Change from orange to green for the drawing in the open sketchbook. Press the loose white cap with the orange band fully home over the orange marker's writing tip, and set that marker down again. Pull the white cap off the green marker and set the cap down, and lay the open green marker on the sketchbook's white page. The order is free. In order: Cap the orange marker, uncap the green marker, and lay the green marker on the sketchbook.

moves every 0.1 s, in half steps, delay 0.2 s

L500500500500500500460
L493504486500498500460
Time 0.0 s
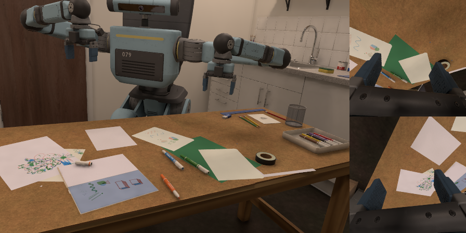C518 R413536517500600500594500466094e338503582 L547558514500600500594500466094e625527576

L484510463498492501460
L474518441496486502460
L466524425496484500473
L462528416494482501500
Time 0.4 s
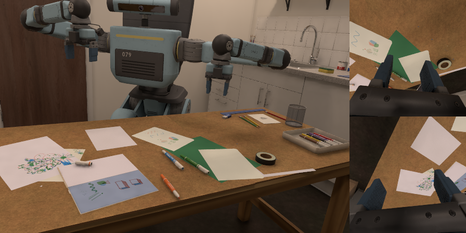C518 R413536517500600500594500466094e338503582 L544560509500600499595500470045e623527572

L460528413494480501500
L460526413494480501500
L459526411494480501500e449506436
L459528411494480501500
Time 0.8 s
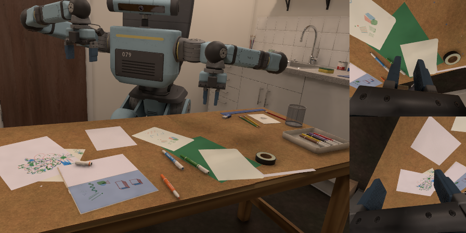C518 R413536517500600500594500466094e338503582 L536566490499600495599500484028e614530558

L459528411494480501500
L462530412493480499500
L462530412493480499500
L460530413493480499500
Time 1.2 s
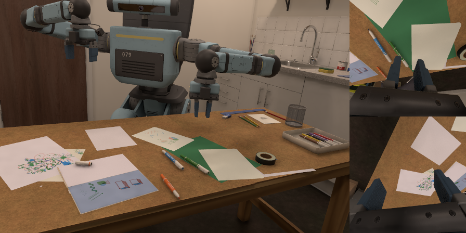C518 R413536517500600500594500466094e338503582 L528571473500600492600500498028e602532544

L460532413493480499500e433508453
L463536414493480499500
L463536414493478499500
L463538414493480499500
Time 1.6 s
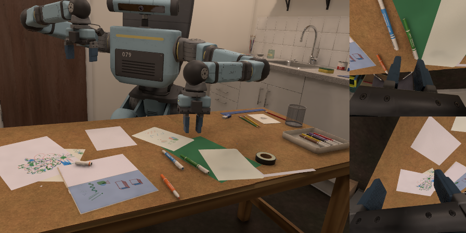C518 R413536517500600500594500466094e338503582 L518579451502599488599500515028e587535532

L463540414493480499500
L464542417493480499500e405514463
L464542420493480499500e398510467
L468538429494482496500
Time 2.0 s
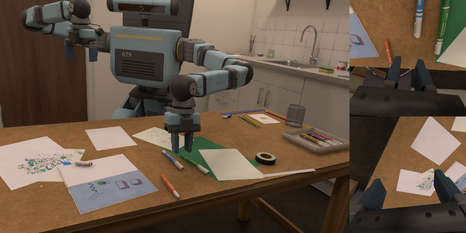C518 R413536517500600500594500466094e338503582 L511587434505599485596500529028e568539522

L475532443495486498500
L484520465496492500500
L495506485
hold
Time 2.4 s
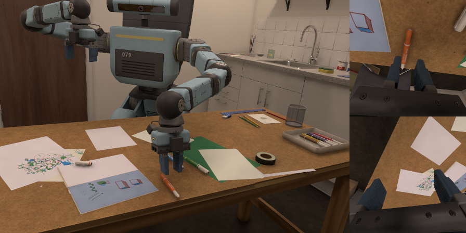C518 R413536517500600500594500466094e338503582 L504595419508598482591500541028e546542516

hold
L502502499
L500516500
R500500500 L499530498
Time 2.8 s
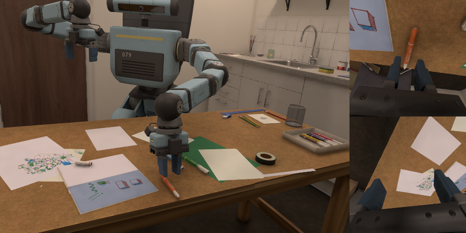C518 R413536517500600500594500466094e338503582 L503596417508598481591500542028e543542516

L499534498
L499532498
L500522500
L498512501
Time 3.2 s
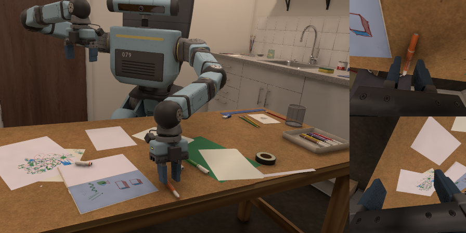C518 R413536517500600500594500466094e338503582 L503602417508598481591500542028e541545516

hold
hold
L500500500500500500472
hold
hold
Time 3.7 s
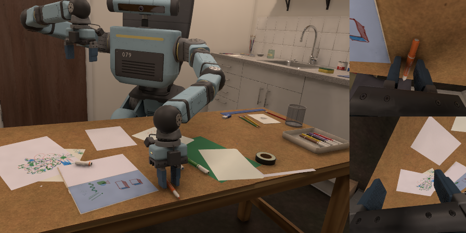C518 R413536517500600500594500466094e338503582 L503605417508598481591500542028e540547516

hold
hold
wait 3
R521510502497504490460 L499474503500504500500
R542522503493510481460 L496448506499510503500
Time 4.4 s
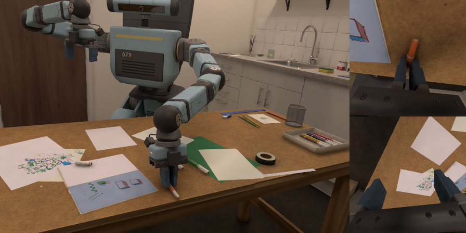C518 R413536517500600500594500466094e338503582 L503605417508598481591500542010e540547516

R552528505490512476460 L489438526497520508500e564472506
R556530505489512474460 L481442550497528511500
R558530504487512475467 L475458569497532513500
R557532502486512473500 L470474578497534513500
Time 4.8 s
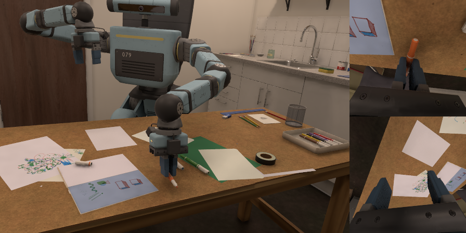C518 R421540518512599495591487461061e337508581 L502596419504598479594503534010e548543516

R557532502486512473500 L468486582499534512500
R557532502486512473500 L467490584502534513500
R555530503485512474500 L467490584503536514500
R555532503485512476500 L468492586503536514500e547500521
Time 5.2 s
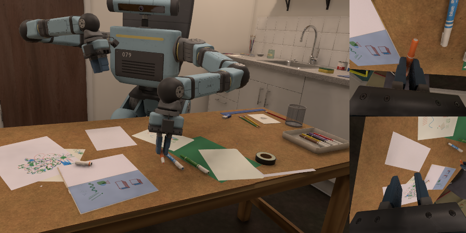C518 R434547518530594483582466455028e337517580 L495589436490597477599512510010e566542522

R555532503484512477500 L468492586502534513500
R554532504483514475500 L468490586502534513500
R553534502483514475500 L468492586505534513500
R550534501482512478500 L468492586506534512500
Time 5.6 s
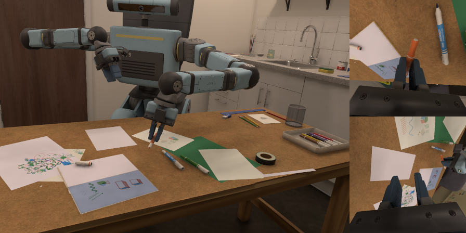C518 R446554519545584469570446453028e337525579 L488586455475595483596522484010e577543527

R550536501482512478500 L469492588506534512500
R550536501482512478500 L469490588506534512500
R548536502480512479500 L469490588508536512500
R546538501480512479500 L470490587508536512500e510500506
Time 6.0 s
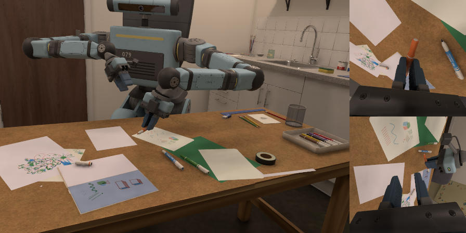C518 R458562519555570454553428455028e340536578 L481584474463593494586531461010e583545530

R544538502478514480500 L469492588508534512500
R544538502478514480500 L469490585509534509500
R538538501479512481500 L474492576508530507500
R531532500482510487500 L478494563508524507500
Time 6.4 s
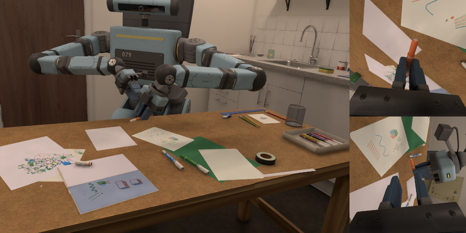C518 R469571520560552439536415463028e346554578 L474581493456589509570541442010e585546532

R516518501489506492500 L487496536505514504500
R505506502 L497498511
hold
hold
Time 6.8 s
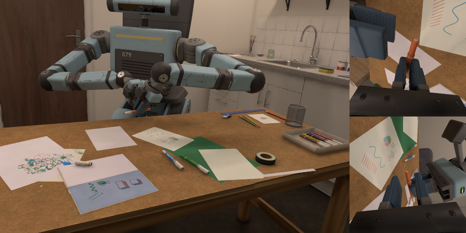C518 R476577520560538429524407471028e353573582 L470580507454586521557547432010e584548532

R509506487
R517514476500498500500
R519514477
R517510480
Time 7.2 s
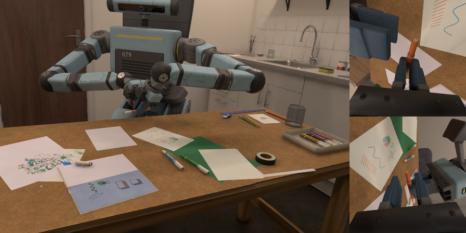C518 R476578519560537429524407472028e354573582 L470580507454586521557547432010e584548532

R512508485
R507506492
R503502496
R502500499
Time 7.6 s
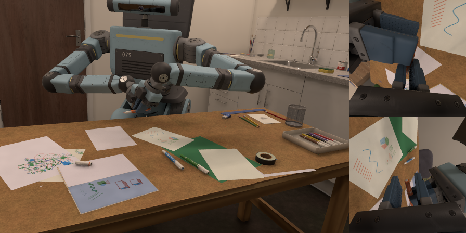C518 R480580515560537430524407472028e358573580 L470580507454586521557547432010e584548532

hold
R500500500500500500472
hold
hold
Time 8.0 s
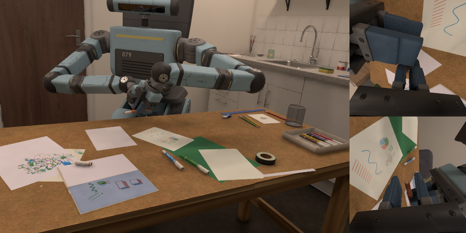C518 R481581514560537430524407472028e359574580 L470580507454586521557547432010e584548532

hold
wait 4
L500502500500500500518
hold
hold
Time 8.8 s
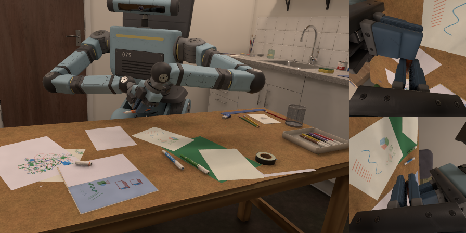C518 R480581514560537430524407472008e359574580 L470580507454586521557547432010e584548532

hold
L504490494500502500500
L510472479499506498500
L500472455493512495500
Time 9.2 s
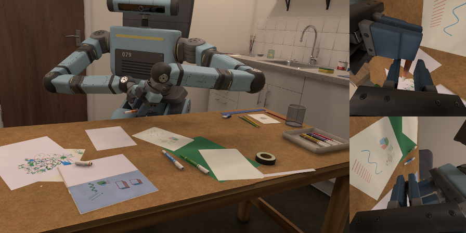C518 R481581514560537430524407472008e359574580 L470580507454586521557547432028e584548532

L476492431489520492500
L459514415487526491500e419492456
L451526413484530490500
L447530415482530491500
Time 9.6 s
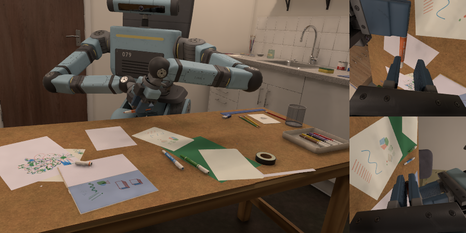C518 R480580514560537430524407472008e359574580 L469576497459589522551542425028e578546528

L447532415482530491500
L446532413480530492500
L446532413479530495500
L446530413480530497500e401490481
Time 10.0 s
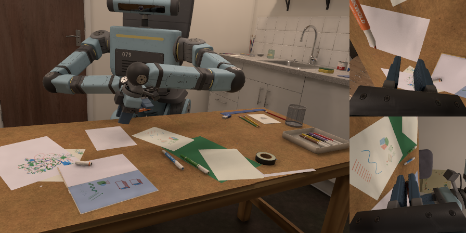C518 R481581514560537430524407472008e359574580 L458582478470594519535529411028e558546519

L446530413480528497500
L445530414479528498500
L445530414479530499500
L451528422481526498500
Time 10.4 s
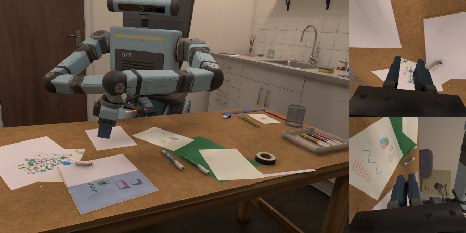C518 R480581514560537430524407472008e359574580 L446589459477597512514515402028e535545515

L458522436484522499500
L474514457489514501500
L488506481494506501500
L499502494
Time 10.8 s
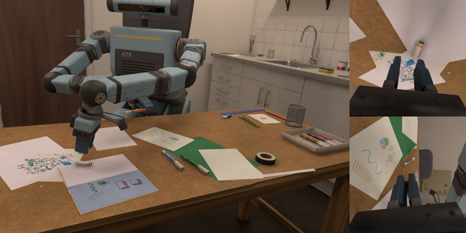C518 R480581514560537430524407472008e359574580 L435595442479598504494503400028e509544517

hold
hold
L500516500
L500532500500498500500
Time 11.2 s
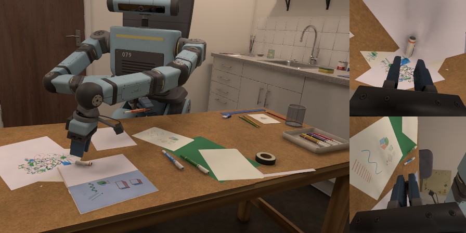C518 R480581514560537430524407472008e359574580 L434595439479598502491500400028e504544518

L497536499
L499532498
L500522500
L500512500
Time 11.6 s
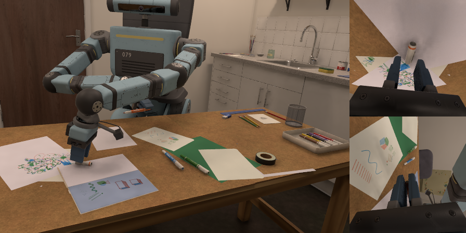C518 R481581514560537430524407472008e359574580 L434601439479598502492500400028e503546519

L500504500
hold
hold
L500500500500500500472
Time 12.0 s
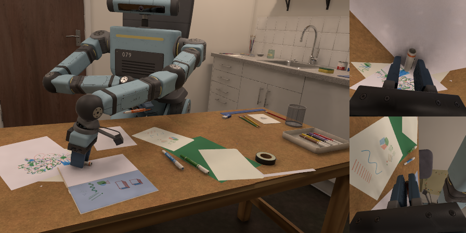C518 R480581514560537430524407472008e359574580 L434604439479598502492500400028e501548519

hold
hold
hold
hold
hold
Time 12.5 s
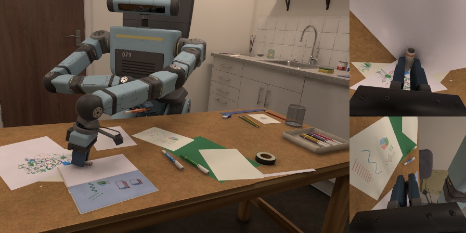C518 R480581514560537430524407472008e359574580 L434604439479598502492500400014e501548519

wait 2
L501476502502496499500
L503452505504492500500e521474489
L506442521509484500500
L512446537515476499500
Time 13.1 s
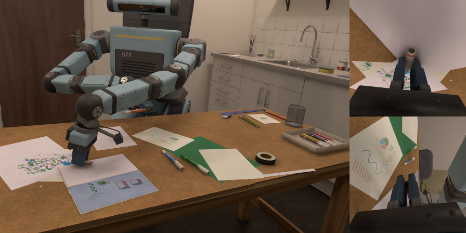C518 R480581514560537430524407472008e359574580 L434602440479598502493501400014e502547519

L517456550519472502500
L520466562520470503500
L521476568520470503500
L519482569520472503500e576508499
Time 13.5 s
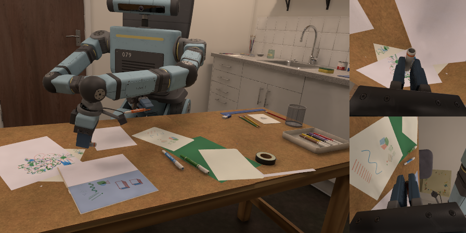C518 R480581514561537430524407472008e359574580 L436590447478597508510510401014e515543516

L520486570518472504500e578508503
L522488570519472506500e575514507
L521488568520472508500e570518509
L519486569518472509500e569518512
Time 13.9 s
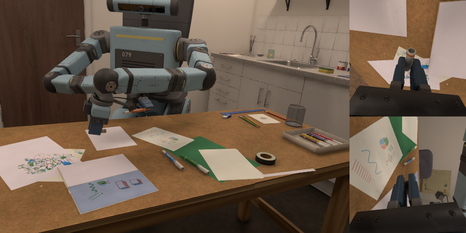C518 R480581514561537430524407472008e359574580 L440586462473595515531524408014e533545515

L520486570518470509500e567514513
L518486567516470510500
L516488562514474511500
L516490553513480509500
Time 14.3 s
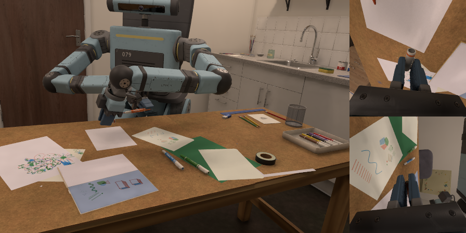C518 R480581514561537430524407472008e359573580 L445582477463591520548537421014e549548518

L509494531509488504500
hold
hold
hold
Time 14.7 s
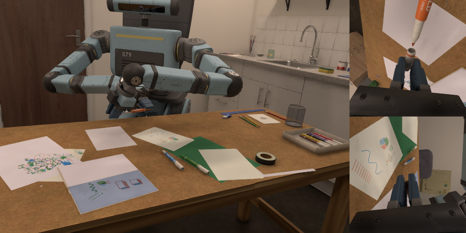C518 R481581514560537430524407472008e359574580 L448580488455586522557547433014e559551521

L504500503498500501500
L510500506498502501500
L514500511
L519500515
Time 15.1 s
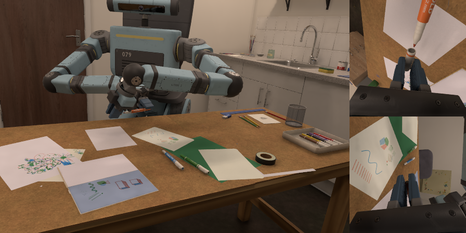C518 R481581514560537430524407472008e359574580 L448580489454586521557547433014e559551521

L521500519
L523500519
L523500519
L523500518
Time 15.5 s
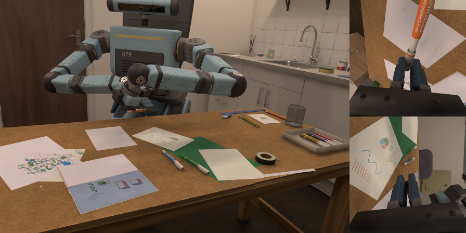C518 R480581514561537430524407472008e359574580 L452580492454586521557547432014e564551523

L520500517
L517500516
L516502514
L513502512
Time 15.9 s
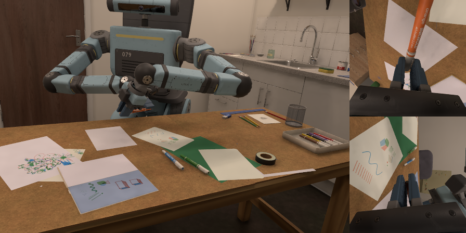C518 R481580515561537430524407472008e359574580 L457580495454586521557547432014e570551525

hold
L507504510
hold
L508504507
L507504505
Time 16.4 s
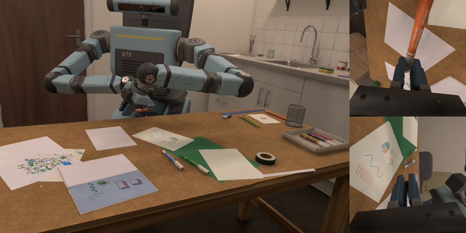C518 R482580516562537431524407472008e359574580 L458580497453586520557547432014e572552526

L501504502
L494502496
L490502494
L489502492e487494493
R496500497
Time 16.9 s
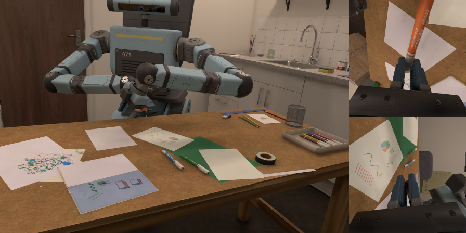C518 R481581515561537430524407472008e359574580 L457580496454586521557547432014e570552525

hold
L499500498
hold
L499500498500500500514
hold
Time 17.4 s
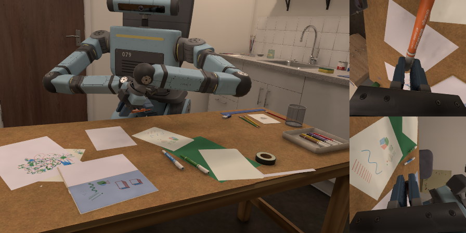C518 R480581514561537430524407472008e358574580 L456580495455586522557547432014e568551524

hold
hold
R501500502503500501500 L501498497498498501500
R506506517511500508500e500474487 L513484491497494499500
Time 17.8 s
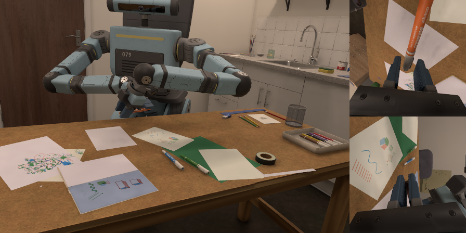C518 R481581514560537430524407472008e359574580 L456580495455586522556547432028e568551524

R511510535517500516500 L528470485498490496500
R512510541521500519500 L542476476498480492500
R513512543523500519500 L549494468497472490500
R513514543523500519500 L552506465496468488500
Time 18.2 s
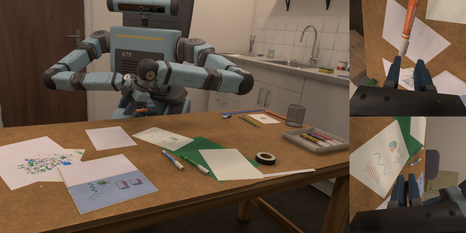C518 R482582518558546433530411465008e359569577 L459577493454587519560546434028e571549525

R514512545523500519500 L551512467496466488500
R513512543523500519500 L549516468498466487500
R514512545523500519500 L548520466498468487500e523488511
R513510543523500519500 L548522466498468487500e521488510
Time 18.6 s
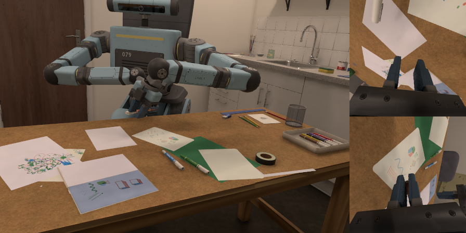C518 R485585529548567444543426449008e363562573 L471578485460591505580537452028e578546528

R512510546523500519500 L551520467500466487500e518490509
R512510546523500519500 L550520470503466487500
R513512543523500519500 L547520469501468488500
R513512543523500519500 L549520468503468487500
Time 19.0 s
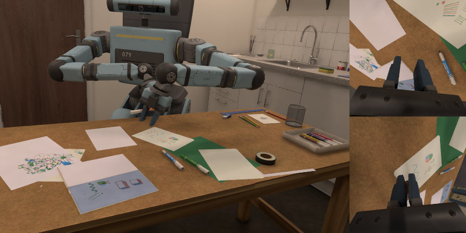C518 R488587539537582457553443437008e370557569 L483582478469595495592529475028e583544530

R511514544523500519500 L550520470503466489500
R511518544523500519500 L548520471503466489500
R512522541523500519500 L548520471505468488500
R509526536523500519500 L548520471505468488500
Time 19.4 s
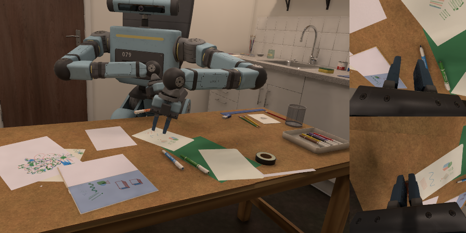C518 R490590549524593473560464429008e379554567 L494587471479597491598521500028e585544532

R507530535523500519500 L548520471506466490500
R505534527523500518500 L548518471508466489500e499492498
R503540519521500519500 L549518473508468489500
R501542511515500512500 L547518474507468492500
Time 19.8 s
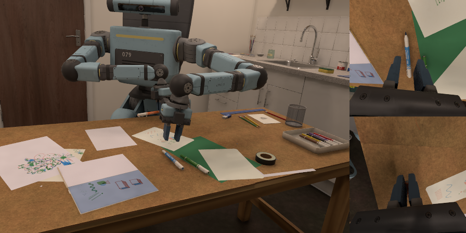C518 R492597557509599491564487424008e387555566 L504591464490599492596512526028e586544532

R500536504508500507500 L547520474508468494500
R498524501 L544518473510468493500
R500512500 L539516476508470494500
R500504500 L523508488504482495500
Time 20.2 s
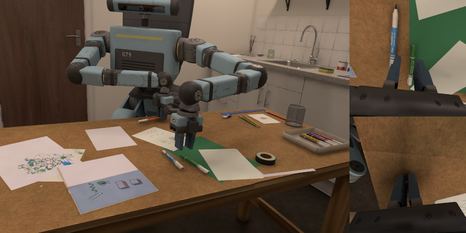C518 R492605559500600501565500424008e392558567 L515595458497600497587504550028e586544532

L505502497
hold
L500500500
R502500499500500500520 L500504500
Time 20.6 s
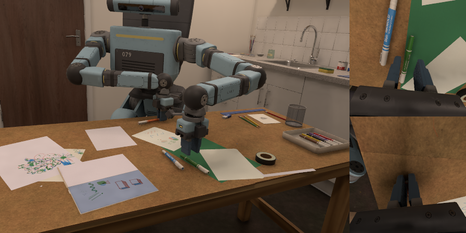C518 R492606559500600500565500424008e392559567 L519597456500600500580500559028e585544531

L500516500
R500500500 L499530498500498500500
L499534498
L500530500
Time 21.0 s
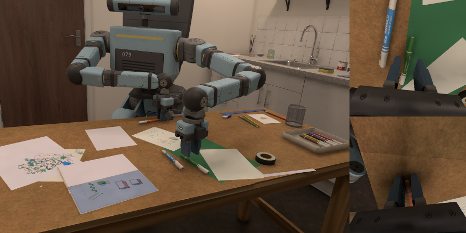C518 R492606559500600500565500424026e392559567 L519599456500600500580500559028e584545531

L500522500
L500512500
L500506500
hold
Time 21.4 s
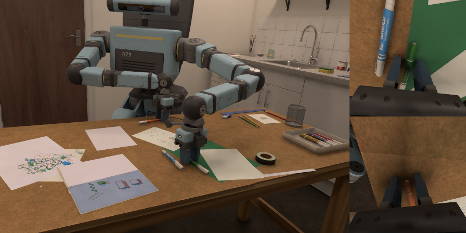C518 R492606559500600500565500424028e392559567 L519605456500600500580500560028e583547531

hold
L500498500500500500472
hold
hold
hold
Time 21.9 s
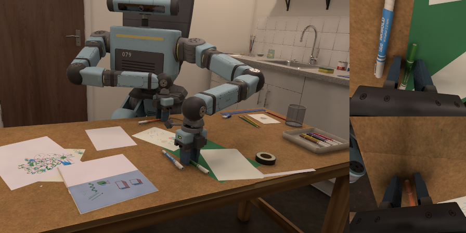C518 R492606559500600500565500424028e392559567 L519606456500600500580500560028e583548531

hold
hold
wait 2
R499478498499500498500 L500478500499504503500
R497452495496498497500 L496454502496508505500e513478503
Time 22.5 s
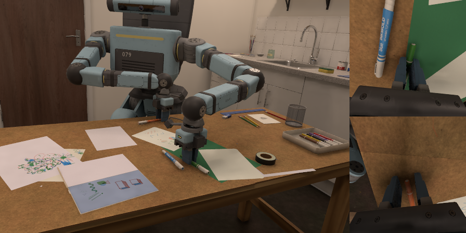C518 R492606559500600500565500424028e392559567 L519606456500600500580500560010e583548531

R492438475492492493500 L485444510494516510500
R485438454487486488500 L474450520492524515500
R477450433486484487500e462476497 L467460528490528516500
R470464419486484485500e455484500 L459468534491528518500
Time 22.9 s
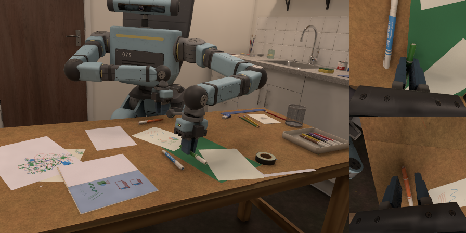C518 R491595555505600496568494427028e390554566 L517596457494600497585507552010e586544532

R467474414486486485500e454490503 L454478537494528519500
R469478413486486485500e462494504 L453482540494528519500
R471482412486484485500 L452486542494528519500
R469482413487484484500 L452488542497528520500
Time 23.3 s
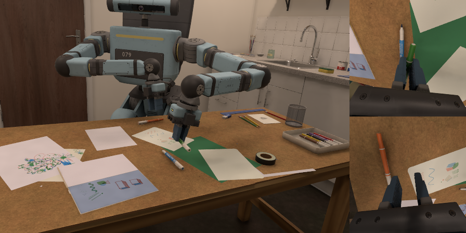C518 R485588540515598488574480435028e381550565 L509590464481598493592520534010e591544535

R469480413486484482500 L450488543499526521500
R469482413486486482500 L450488543499528521500
R470482414489486483500 L452488542498528519500
R467480414489484483500 L453490544498528519500e501506502
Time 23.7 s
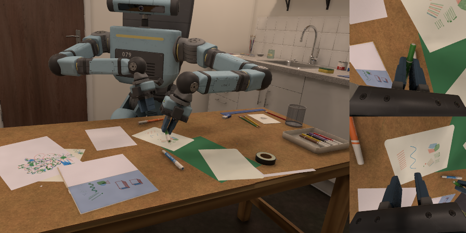C518 R478583517531593480578463449028e373550567 L497587474464593496592536511010e593545537

R468480415488484481500 L453488544501528520500e497506499
R470480414490486480500 L453486544502528521500e495510498
R470480414491486482500 L451488545504528521500
R471482421492486484500 L455490543506526520500
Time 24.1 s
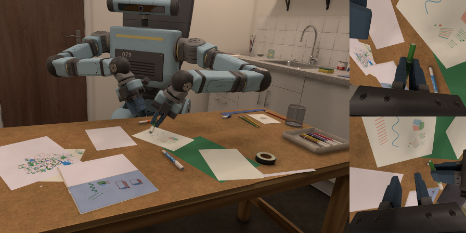C518 R471579498546586477577448462028e370551568 L486584484450587505586550491010e592547537

R475484434493488486500 L457488542505526518500
R484488452494492488500 L461488538504522516500
R491494473496496493500 L478494523503512510500
L495498507502504504500
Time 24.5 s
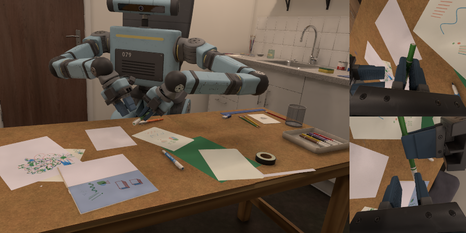C518 R465575483558579478573438472028e373552567 L477582493442579517576561477010e590551536

hold
hold
R509512495500498500500
R518526491
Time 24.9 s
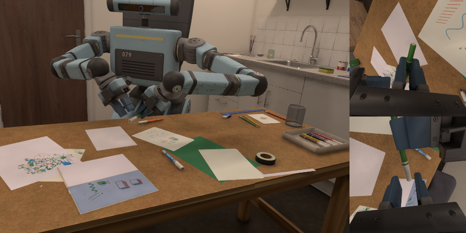C518 R464575480560577478572436474028e374553567 L474581496439576522572565474010e589552536

R522528491
R519524493
R513518495
R508510498
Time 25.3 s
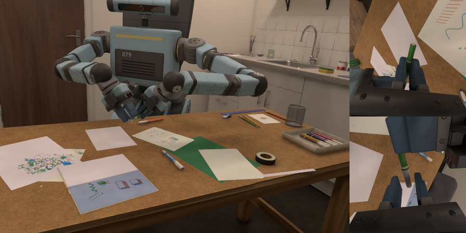C518 R468579478561577479572436474028e378554567 L474581496439576522572565474010e589552536

R502504499
R500502500
R500500500500500500472
hold
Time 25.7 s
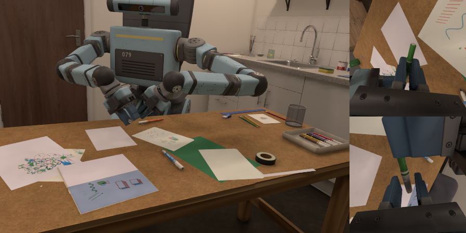C518 R469581478561577479572436474028e381555567 L474581496439576522572565474010e589552536

hold
hold
hold
hold
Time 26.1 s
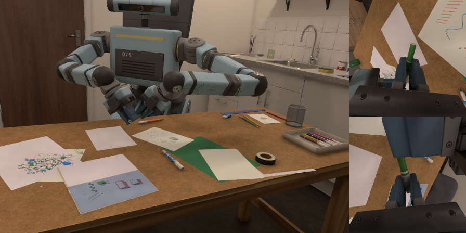C518 R469581477561577479572436475012e381555567 L474581496439576522572565474010e589552536

R498500496 L501500502
R498500492 L501500506
R495500489 L504500512
R491502482 L506502520
R488502477 L507502523
R494500480 L508500521
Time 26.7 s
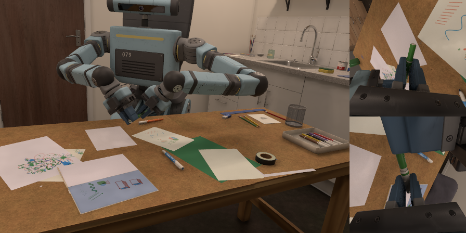C518 R469581476561577479572436475012e382554566 L475581497439576522572565474010e589552536

R494498479 L506498521
R492498479 L506498521
R495500487
L502500504
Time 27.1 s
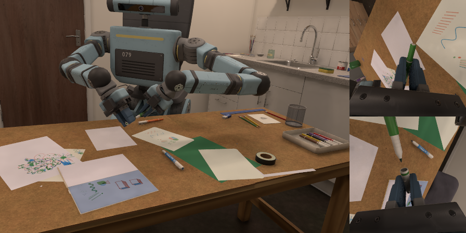C518 R467581471561577479572436475012e385553566 L476581502439576522572565474010e592552539

R500500500
hold
R496500502501500502500 L501498497499502498500
R476504510503500505500 L513482486498506492500
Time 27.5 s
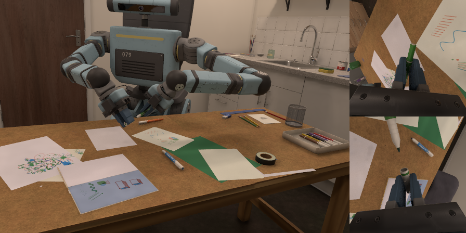C518 R467581470561577479572436475012e386552565 L477581503439576522572565474010e593551539

R451508523504500512500 L522470473495508487500
R427512533507500519500 L504478446491512482500e463480467
R415514541509500522500 L479498419489516479500e431486448
R407516543510500524500 L462514407490518476500e406494440
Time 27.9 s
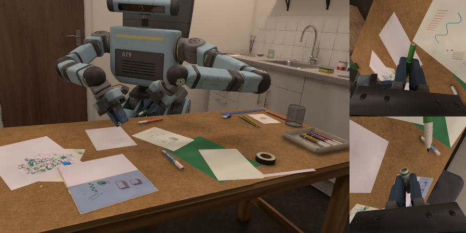C518 R459583474555581480576441473012e380552566 L479577499446581522575559469010e592549538

R406516544510500524500e427498519 L454524409488518477500e399494444
R404514545510500524500 L452526410486518478500e395490448
R404516545511500526500 L452526410484518477500e391488454
R404514545511500526500 L450528411482518478500e391486462
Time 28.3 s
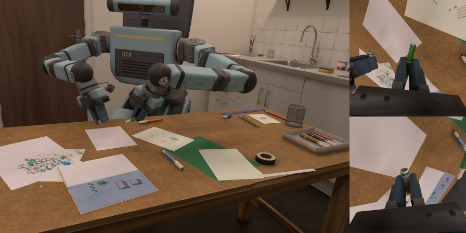C518 R439586483540591485585458469012e363551570 L471580479464591522578543454010e574547526

R404514545509500527500 L452528410483518480500e387484468
R404518545508500525500 L451528408483518480500e383482477
R407524543510500524500 L452534410481518480500e376482482
R414538539510500524500 L456548419481518480500
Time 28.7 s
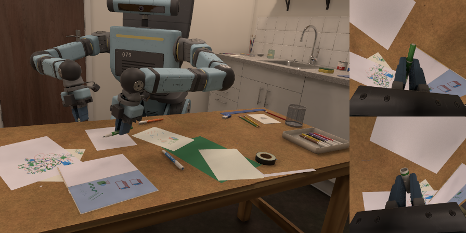C518 R417589493521597492592477467012e348549575 L461586459482597515576524439010e549544517

R430554531510500524500 L465560432479516481500
R458560519507500519500 L478568457484514486500
R481556507504500512500 L490566480489510492500
R496538502503500505500 L499544494494504496500
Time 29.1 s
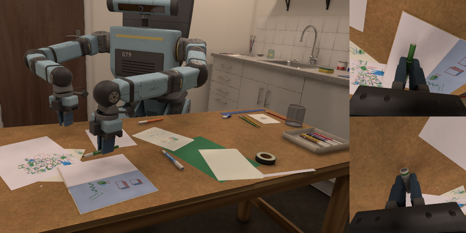C518 R400599501504600498594496466012e338548581 L453597442497600504569505428010e523543515

R501518502 L499522498
R500504500 L498508501
hold
hold
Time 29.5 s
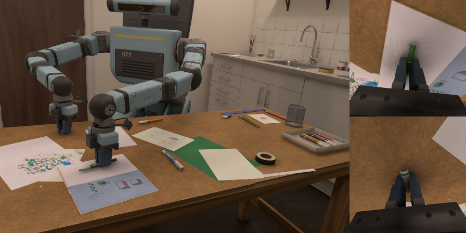C518 R399606502500600500594500466012e339551581 L452605441500600500567500426010e517546516

R500500500
R500500500500500500516 L500500500500500500518
hold
hold
hold
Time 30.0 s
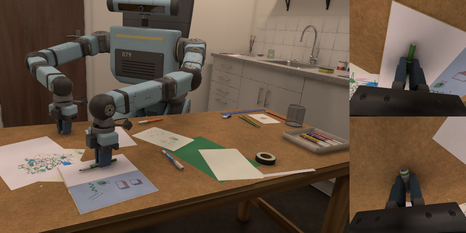C518 R399606502500600500594500466012e339551581 L452605441500600500567500426018e517547516

R500496500 L500496500
R500478500 L500480500
R501458502500500500540 L501458502500500500540
R499438507500500500540 L504436507500500500540
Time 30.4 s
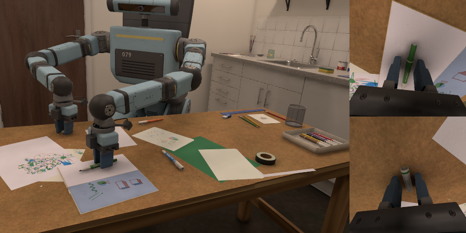C518 R399606501500600500594500466028e339551581 L452605441500600500567500426028e517547516

R499426516500500500540 L505426513500500500540e529462492
R500424527500500500526 L510424524500500500540
R500432536 L515430533500500500525
R499446537 L517446534
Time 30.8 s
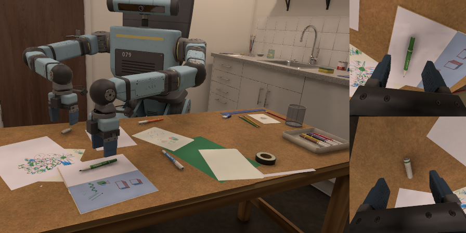C518 R399593503500600500594500466088e336545581 L452592442500600500567500426069e522540515

R498462532 L513462529
R500480518 L506480517
hold
hold
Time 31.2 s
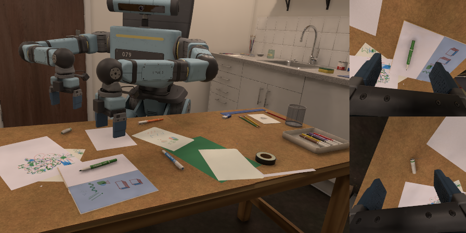C518 R399580511500600499594500466094e331539584 L456579450500600499567500426094e532536514

hold
hold
hold
hold
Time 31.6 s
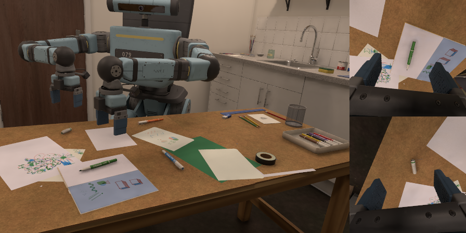C518 R399580511500600500594500466094e331539585 L456579450500600500567500426094e533535514

hold
hold
hold
hold
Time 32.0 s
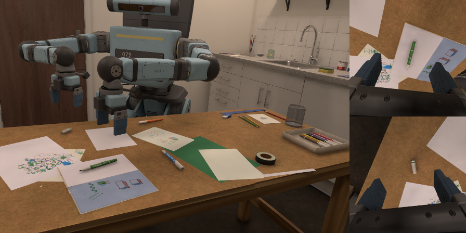C518 R399580511500600500594500466094e331539585 L456579450500600500567500426094e533536514

hold
hold
hold
hold
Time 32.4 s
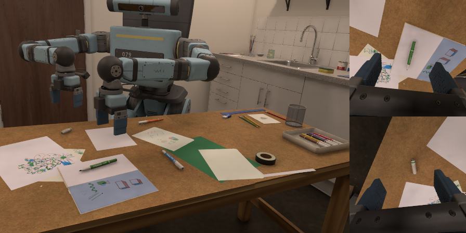C518 R399580511500600500594500466094e331539585 L456579450500600500567500426094e533536514

done
